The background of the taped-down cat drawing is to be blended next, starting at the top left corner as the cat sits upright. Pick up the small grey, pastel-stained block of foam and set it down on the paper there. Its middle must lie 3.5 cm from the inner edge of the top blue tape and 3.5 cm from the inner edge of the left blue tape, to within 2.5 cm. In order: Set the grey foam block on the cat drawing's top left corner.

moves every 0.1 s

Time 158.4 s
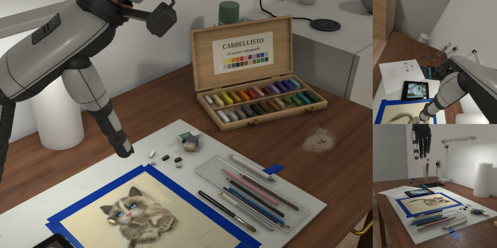C535 R460589356501600501404501471136t521485675i530648677m506649678r482650673l460647646e583512326

R501499500
Ri499500500m500498500
Ri497500500m500473498r500485502l500497502
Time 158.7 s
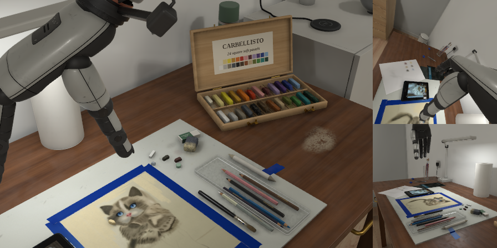C535 R461589356501600500404501471136t521485675i530648677m506649678r482650673l460647646e583512326

R500500500i494500500m501437479r501441491l502469509
Ri493500499m502423446r502416458l509424494
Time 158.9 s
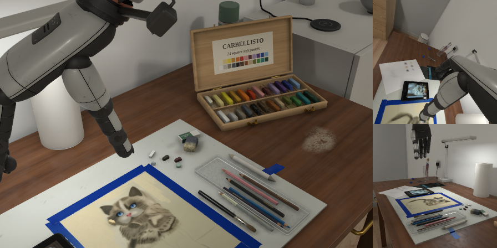C535 R460589356501600501404501471127t521485675i527648677m506616674r482626674l461638650e583512326

Rm503445439r503430425l510414454
Rm502478457r502469440l506446436
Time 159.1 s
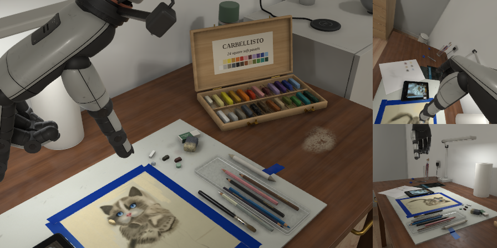C535 R460589356501600501404501471100t521484675i522644678m508567628r484562629l468569638e583512326

Rr501494471l501487452
Rm500499491r501500495l500501479
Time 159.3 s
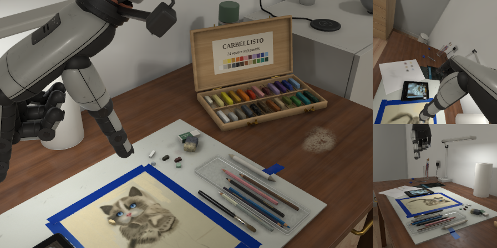C535 R460589356501600501404501471097t521484675i522643678m509562612r485557601l469554593e583512326

Ri500501500m500500494r501500493l501501491
R502500502t500506501i500496500
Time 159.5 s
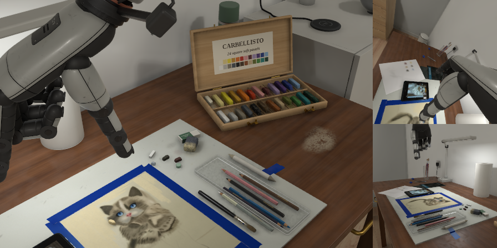C535 R460589356501600501404501471097t521484675i522643678m509562607r486556599l469555587e583512326

R504502507t500511501i500490500
R508504515500502500500t500513501i500488500
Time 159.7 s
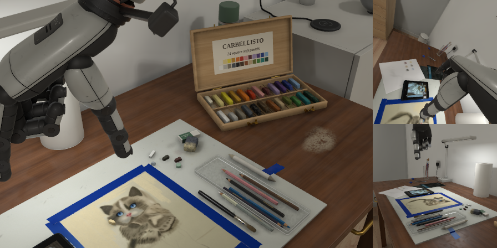C535 R461590357501600501404501471088t522491676i522638678m509562606r486557595l470555584e583512326

R513507523500503500500t500513500i500489500
R517510533500504500500t499512500i499488500
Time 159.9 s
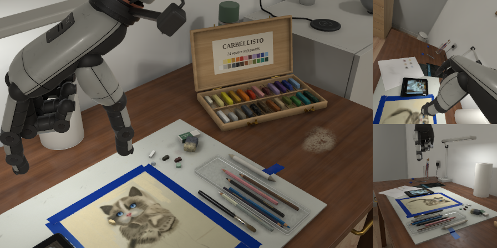C535 R464591362501600500404501473076t522499677i522630678m509562606r486557594l470555584e584512326

R521513540500506500500t499512500i499488500
R522514542500507500500t500513500i500489500
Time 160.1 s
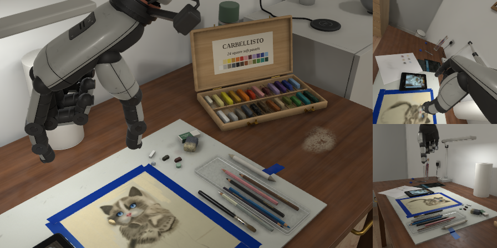C535 R468594370501600500403500477064t521507677i521622678m509562606r486557594l470555584e584512327

R523515544501508500500t500512500i500489500
R523515544501509500500t500511500i500489500
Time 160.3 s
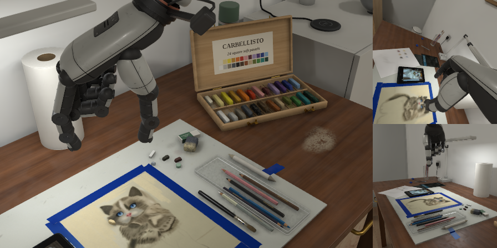C535 R473597380500600500401500483053t521515677i521615678m509562606r486557594l470555584e584512328

R523515543501509500500t500510500i500495500
R523516544501509499500t500499500
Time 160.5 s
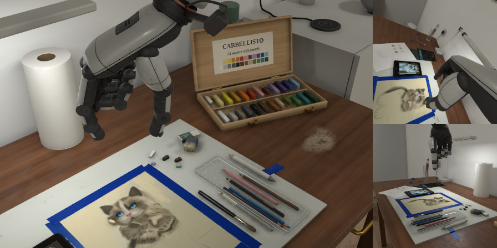C535 R478601390500600500401500490044t521521677i521609678m509562606r486557594l470555584e584513329

R522516544501510499500t501505500i501491499m500500498r500501498l500501499
R522515543501510500500t500501500i500497500m500500499r500501499l500501500
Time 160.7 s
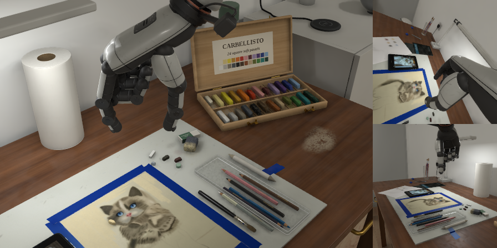C535 R483604400500600499400500497043t521521677i522608678m509562605r486557594l470555584e583513332

R522516543501509500500t500505500m500500501l500500501
R521517541501509499500t500507499i500496499m500499500r500500499l501500500
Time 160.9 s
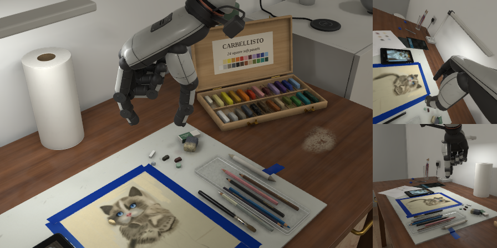C535 R488608409499600499400499504039t521524677i522606678m509562605r486557593l470556584e582513335

R522519542501509499500t500502500i500501500m500500501r499500500l500500501
R521519541501508500500
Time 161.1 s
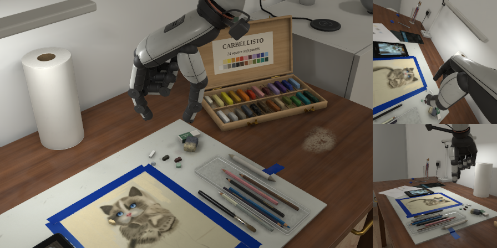C535 R493612419500600499401500511034t522528676i522603678m509561605r486557593l470556584e581514339

R520519539501507500500r500500501
R518520533501506500500
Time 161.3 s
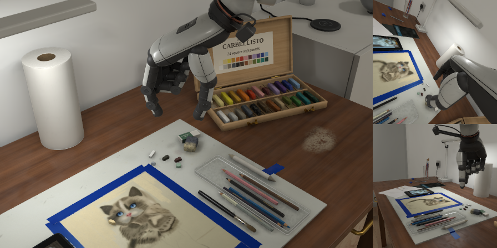C535 R498617427500600499401500517037t521526677i522607678m509562606r486557594l469556585e580516344

R515520528501505500500l501500500
R511518521
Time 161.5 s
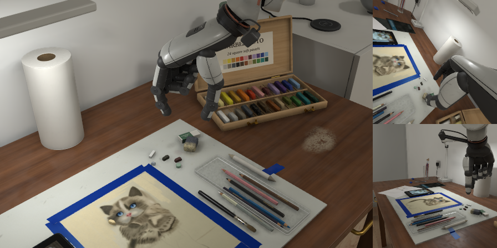C535 R501622434499600499402500520037t521526677i522607678m509562606r486557594l470556585e579517348

R507516514502501499500
R504513507
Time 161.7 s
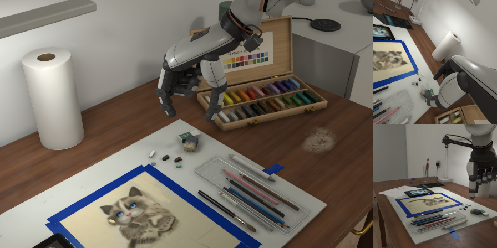C535 R503625437500600499402500521037t521526677i522607678m509562606r486557594l470556585e578518351

R502509503501501500500
R501504501
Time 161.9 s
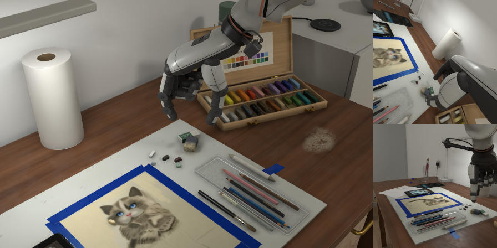C535 R504628439500600500402500522037t521526677i522607678m509562606r486557594l470556585e578519352

R500501499
hold
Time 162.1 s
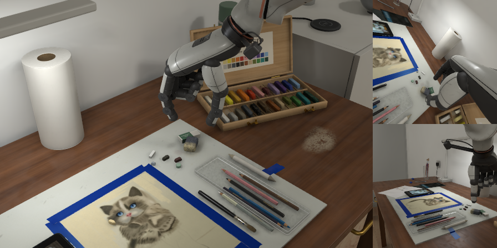C535 R504628439500600500402500522037t521526677i522607678m509562606r486557594l470556585e578519352

hold
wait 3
R500498498
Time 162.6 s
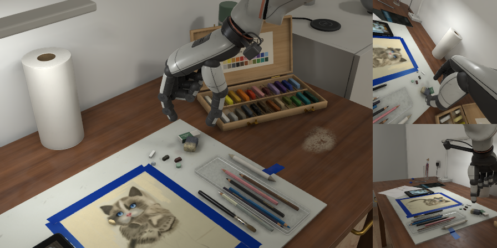C535 R504628439500600500402500522037t521526677i522607678m509562606r486557594l470556585e578519352

hold
hold
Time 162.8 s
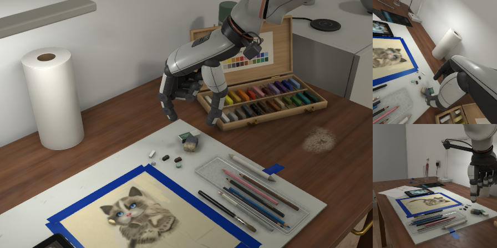C535 R504628438500600500402500522037t521526677i522607678m509562606r486557594l470556585e578519352

R500500499t500501500i500499500
R500504499t500506500i500495500
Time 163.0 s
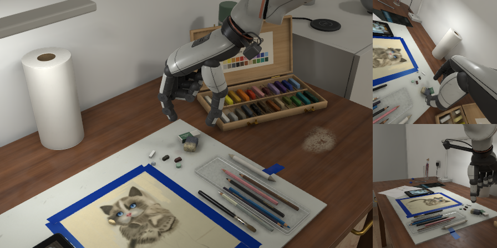C535 R504628438500600500402500522037t521526677i522606678m509562606r486557594l470556585e578519352

R500509499
R499516498t500505500i499495500
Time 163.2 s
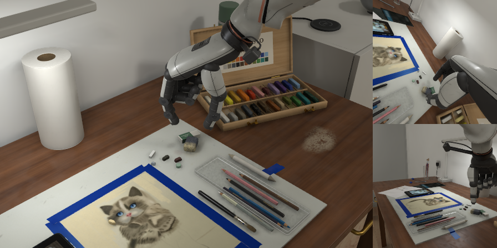C535 R503631438500600500402500522030t521531677i522603678m509562606r486557594l470556585e577519353

R499521498t500504500i499495500
R499521498t500504500i500495500
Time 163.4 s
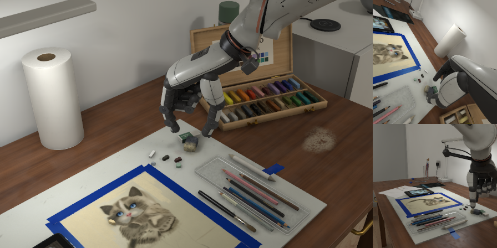C535 R503636438500600500402500522027t521533677i521600678m509562606r486557594l470556585e576520355

R500518499t500501500i500497500
R500515499t500504499i500495499m500500497r500500497l500500497
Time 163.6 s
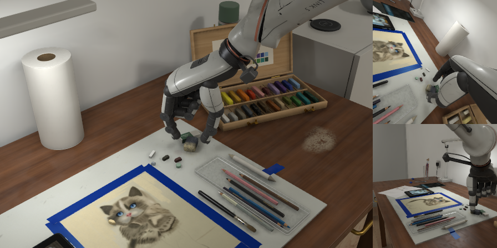C535 R503640438500600500402500522025t521534677i522599678m509562605r486557594l470556585e575521356

R500511500t500501500i500498500m500500499r499500500l500500499
R500507499t500503499i500496499m500500498r500500498l500500498
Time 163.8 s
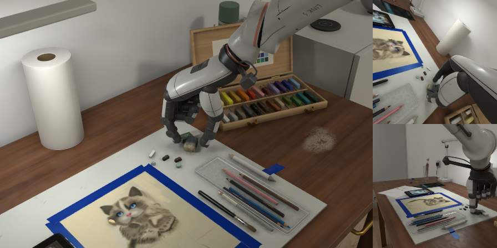C535 R503642438500600500402500522022t521536676i522597678m509562604r486557593l470556583e575522358

R501504499t500500501i500501500m500500502r500500502l500500501
Rr500500501
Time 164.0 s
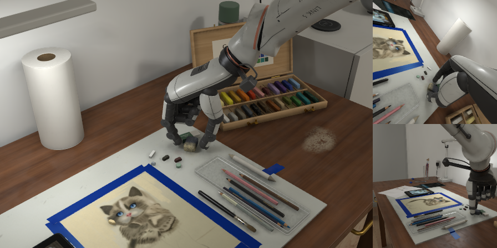C535 R503643438500600500402500522022t521536677i522596678m509562604r486557593l470556584e575522358

hold
R500499499
Rt500507499i499495500
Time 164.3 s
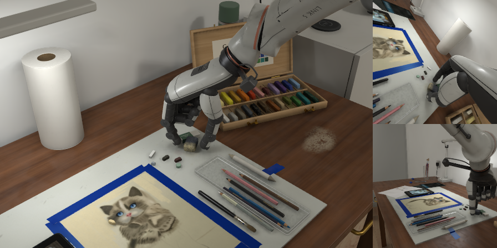C535 R503643438500600500402500522022t521536677i522597678m509562605r486557594l469556584e575522358

Rt500512499i500490500
Rt500513499i500489500
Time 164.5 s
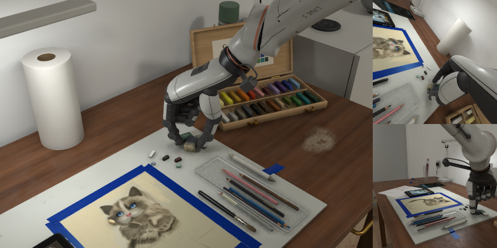C535 R503643438500600500402500522011t521544676i522591678m509562605r486557594l469556584e575522358

Rt500506500i501492500
Rt500501499i500497499m500500498r500500498l501500499
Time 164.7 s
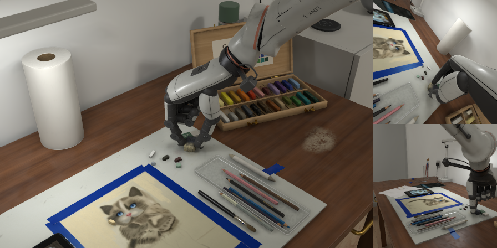C535 R503643438500600500402500522005t521548676i522587678m509562605r486557594l470556584e575522358

Rt500502499i500496499m500500496r500500496l501500497
Rm500500495r500500496l501500496
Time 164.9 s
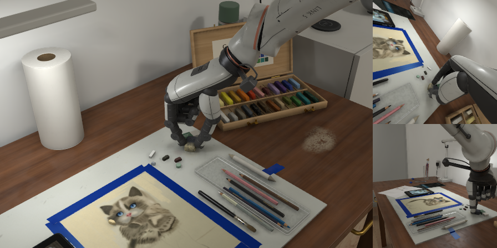C535 R503643438500600500402500522004t521548676i522585677m509562603r486557591l470556582e575522358

Rm500500495r500500496l500500496
Rm500500496r500501497l500501497
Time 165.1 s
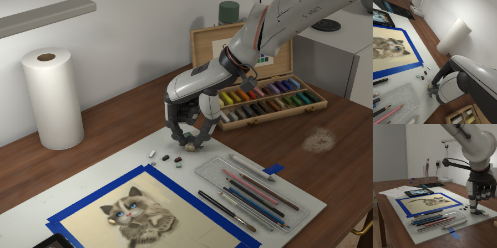C535 R503643438500600500402500522003t521548676i522584677m509562600r486557589l470556580e575522358

Rm500500497r500501497
Rm500500498r500501498
R500498499t500502500
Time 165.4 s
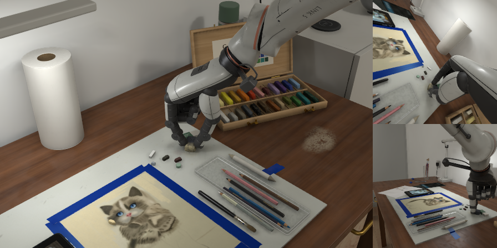C535 R503643438500600500402500522003t521549676i522584677m509562598r486558587l470557578e575522358

R500495499
R499490499
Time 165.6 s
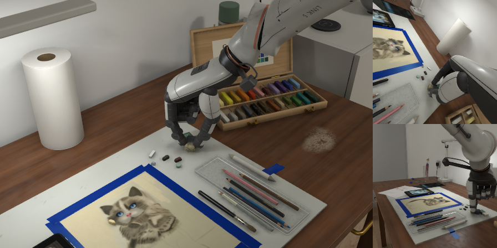C535 R503642438500600500402500522003t522549676i522584677m509562598r486558586l470557578e575522358

R499484498t500502500i500499500m500500499
R498481496
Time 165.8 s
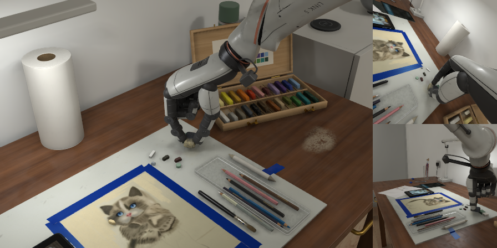C535 R503639437500600500402500522003t522549676i522584678m509562597r486558586l470557578e575521356

R496480495
R496483495t500503499i500498499
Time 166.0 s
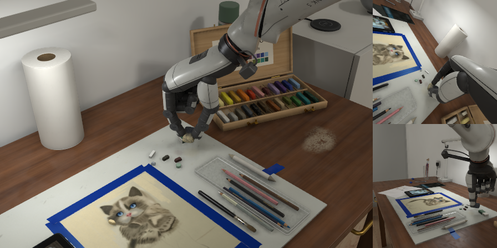C535 R502635436500600500402500522002t522550676i522584678m509563597r486558586l470557578e576520354

R497489496
R499494497
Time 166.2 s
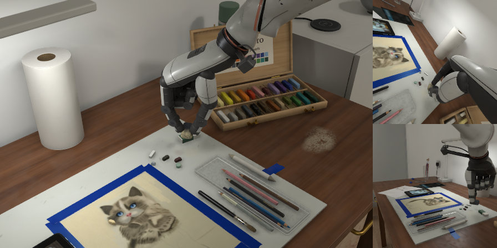C535 R501632436500600500402500522001t522551676i523583677m509563597r486558586l470557578e577519352

Ri500499500
R500499499
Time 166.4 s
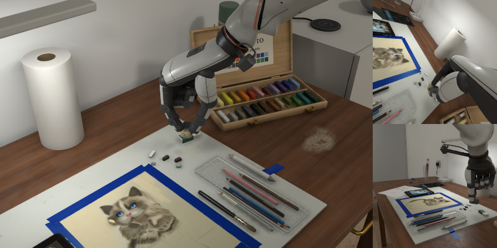C535 R501632436500600500402500522000t522551676i522583677m509562597r486558586l470557578e577519352

Rt500501500
hold
R499499497
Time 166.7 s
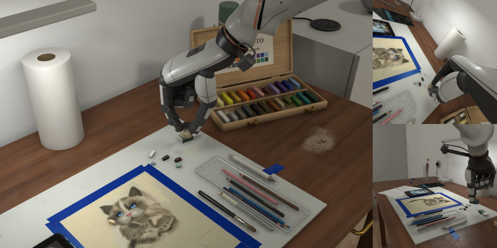C535 R501632436500600500402500522001t521550676i522583677m509562597r486558586l470557578e577519352

R496497494
R490495487500498500500
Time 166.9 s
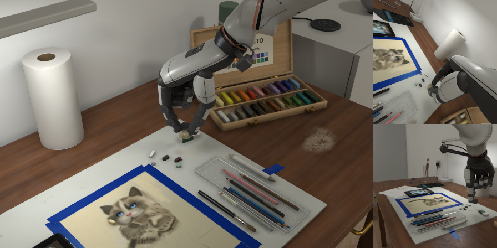C535 R500631434500600500402500522001t521550676i522583677m509562597r486558586l470557578e577519352

R483492479500495500500
R477492472500492500500
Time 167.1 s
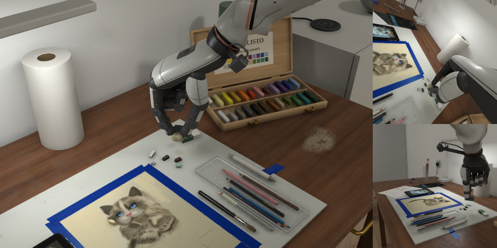C535 R495630429500600500401500517001t521550676i522583677m509562597r486558586l470557578e576518350

R472492465500489500500
R469494461500486500500
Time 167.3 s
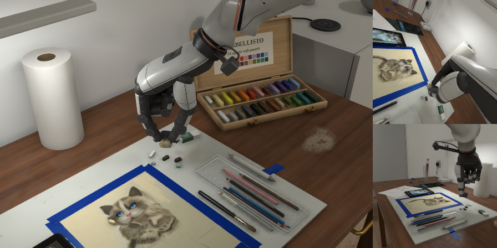C535 R489628421500600500400500508001t521550676i522583677m509562597r486558586l470557578e575518348

R468495460500484500500
R468498460500484501500
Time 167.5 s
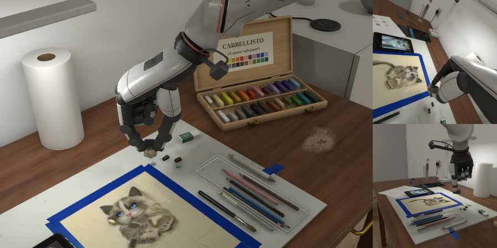C535 R481628412501600501400501495001t521550676i522583677m509562597r486558586l470557578e573518346

R468500460499484501500
R469502461499485500500
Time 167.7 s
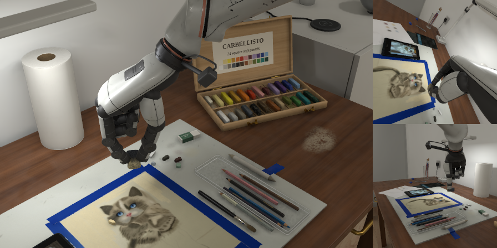C535 R474628404501600501401501483001t521550676i522583677m509562597r486558586l470557578e570518346

R469503462499486501500
R471505465499488501500
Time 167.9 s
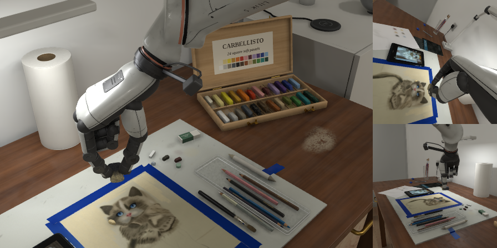C535 R468629395501600501404501473001t521550676i522583677m509562597r486558586l470557578e567519346

R475507469499490501500
R479510473499492501500
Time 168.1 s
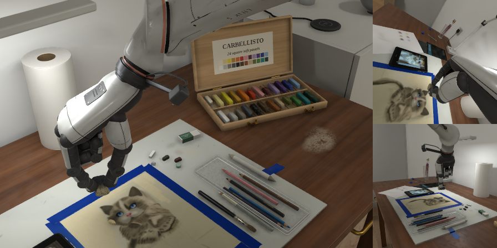C535 R462631389501600500406501466001t521550676i522583677m509562597r486558586l470557578e563520346

R483514479499495501500
R487516484500497501500
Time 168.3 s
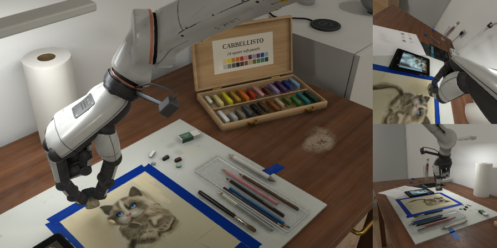C535 R458634385501600500407501463001t521550676i522583677m509562597r486558586l470557578e560522346

R492518489
R496517494
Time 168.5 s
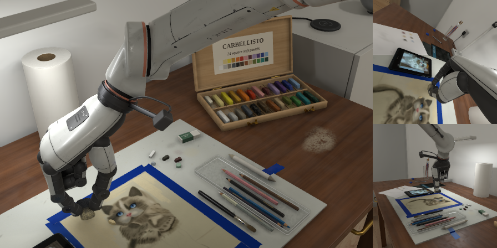C535 R457638383501600500407501462001t521550676i522583677m509562597r486558586l470557578e558523346

R499514497
R500510499
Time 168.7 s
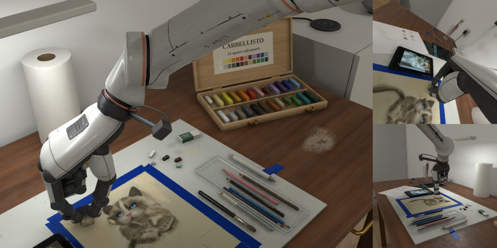C535 R456641382500600500407500462001t521550676i522583677m509562597r486558586l470557578e557524347

R500506500
R501503500t500501500i500499500m500500501
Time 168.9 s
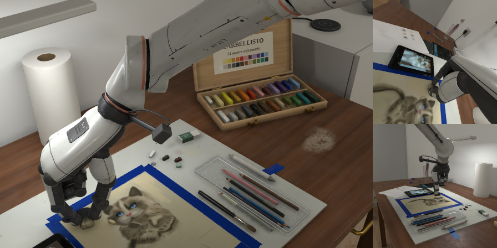C535 R456643382500600500407500463001t521550676i522583677m509562597r486558586l470557578e556524347

Rt500495500i500505500m500500503r500500503l500500502
Rt500490500i499510500l501498504
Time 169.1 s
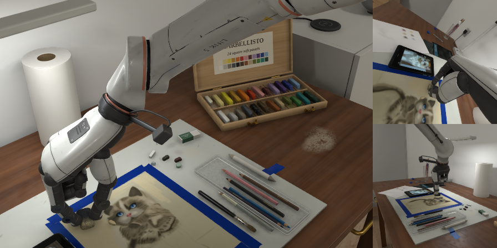C535 R456643382500600500407500463005t521548676i523586678m509562599r486558588l469557579e556524348

Rt500489500i499511500m499500503l501498504
Rt500492501m499500503r500500503l501499504
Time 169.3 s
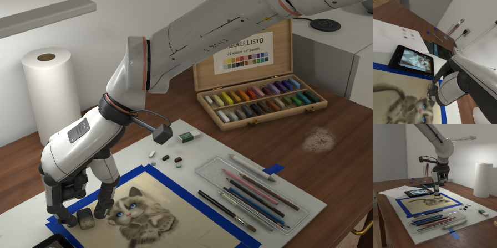C535 R456643382500600500407500463016t521540676i522593678m509562600r486558590l470555582e556524347

R500500499m500500503
Rm500500503r500500503
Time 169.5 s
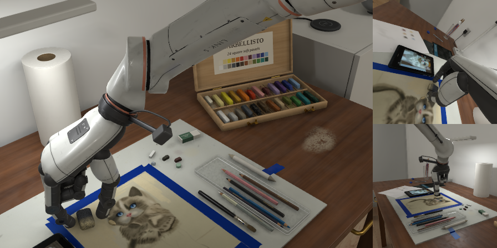C535 R456643382500600500407500463020t521538677i522595678m509562603r486558592l470555584e556524347

Rm500500503r500499502l500500501
R501499500
Rm500500502
hold
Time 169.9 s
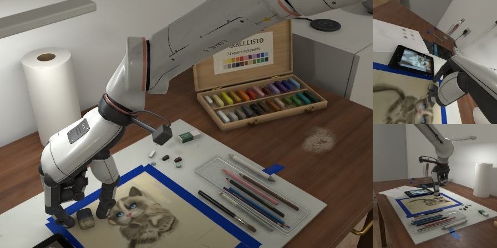C535 R456643382500600500407500463020t521538677i522596678m509562605r486557593l470555585e556524348

hold
R501495499t500494499i499505500
R501489499t500489499i499511500
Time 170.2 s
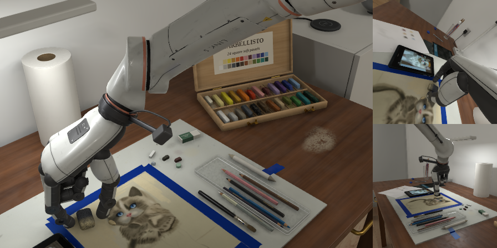C535 R456642382500600500407500463022t521537677i522597678m509562606r486557593l470555585e556524347

R503480499t500489500i500511500
R506472497
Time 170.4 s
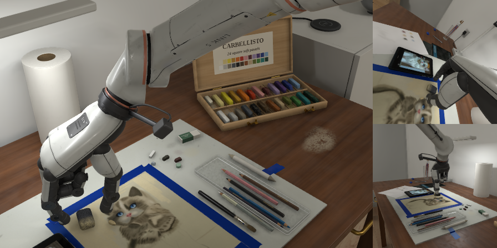C535 R457639382500600500407500463034t521528676i521605678m509562606r486557593l470555585e558523346

R513464495
R518460493
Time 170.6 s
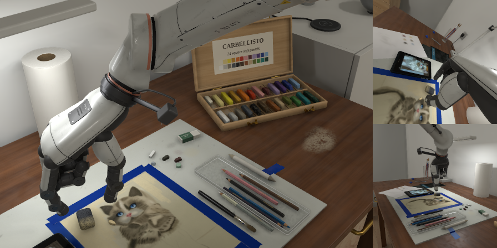C535 R459631381500600500407500463038t521526677i522607678m509562606r486557593l470555585e563520343

R520463493
R520469492
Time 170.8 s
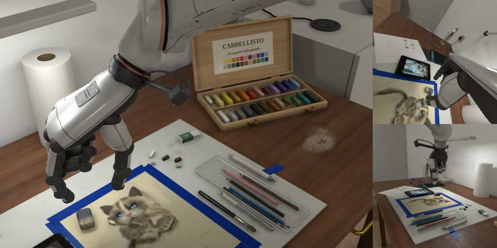C535 R463623380499600501407500463038t521526677i522607678m509562606r486557593l470555585e568517339

R515479493
R509487496
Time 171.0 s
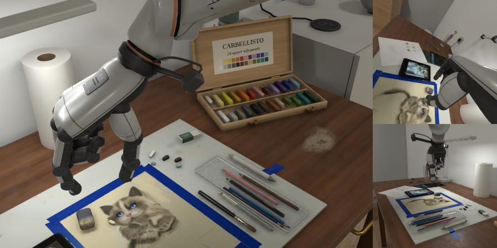C535 R467618378499600501407499463038t521526677i522607678m509562606r486557593l470555585e573515336

R505496498499499499500
hold
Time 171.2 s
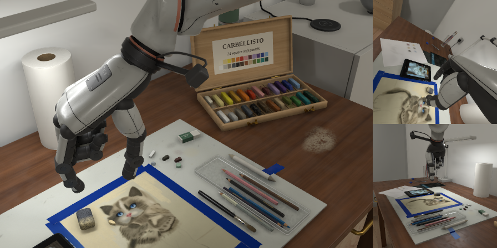C535 R468617378500600500407500462038t521526677i522607678m509562606r486557593l470555585e574515336

hold
R500499500
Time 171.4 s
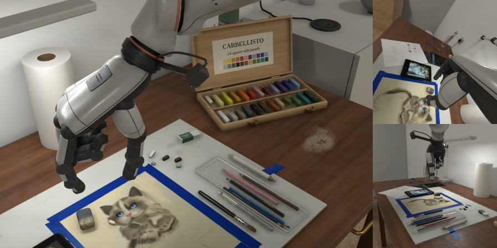C535 R468617378500600500407500462038t521526677i522607678m509562606r486557593l470555585e573515336

hold
hold
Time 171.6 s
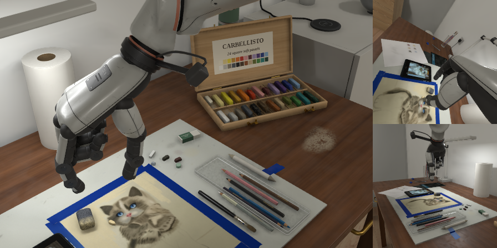C535 R468617378500600500407500462038t521526677i522607678m509562606r486557593l470555585e573515336

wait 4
R501499500
hold
hold
R500500500
hold
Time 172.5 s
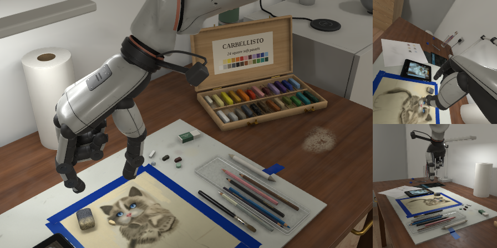C535 R468617378500600500407500462038t521526677i522607678m509562606r486557593l470555585e573515336

hold
hold
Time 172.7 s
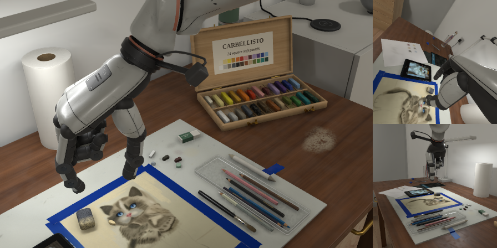C535 R468617378500600500407500462038t521526677i522607678m509562606r486557593l470555585e573515336

hold
hold
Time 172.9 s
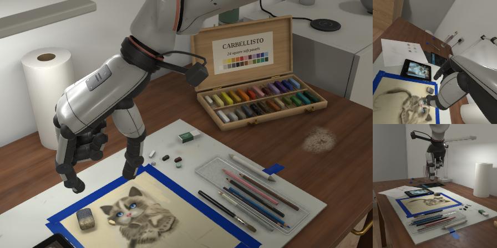C535 R468617378500600500407500462038t521526677i522607678m509562606r486557593l470555585e573515336

hold
hold
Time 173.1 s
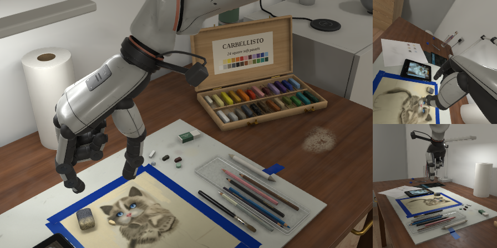C535 R468617378500600500407500462038t521526677i522607678m509562606r486557593l470555585e573515336

done
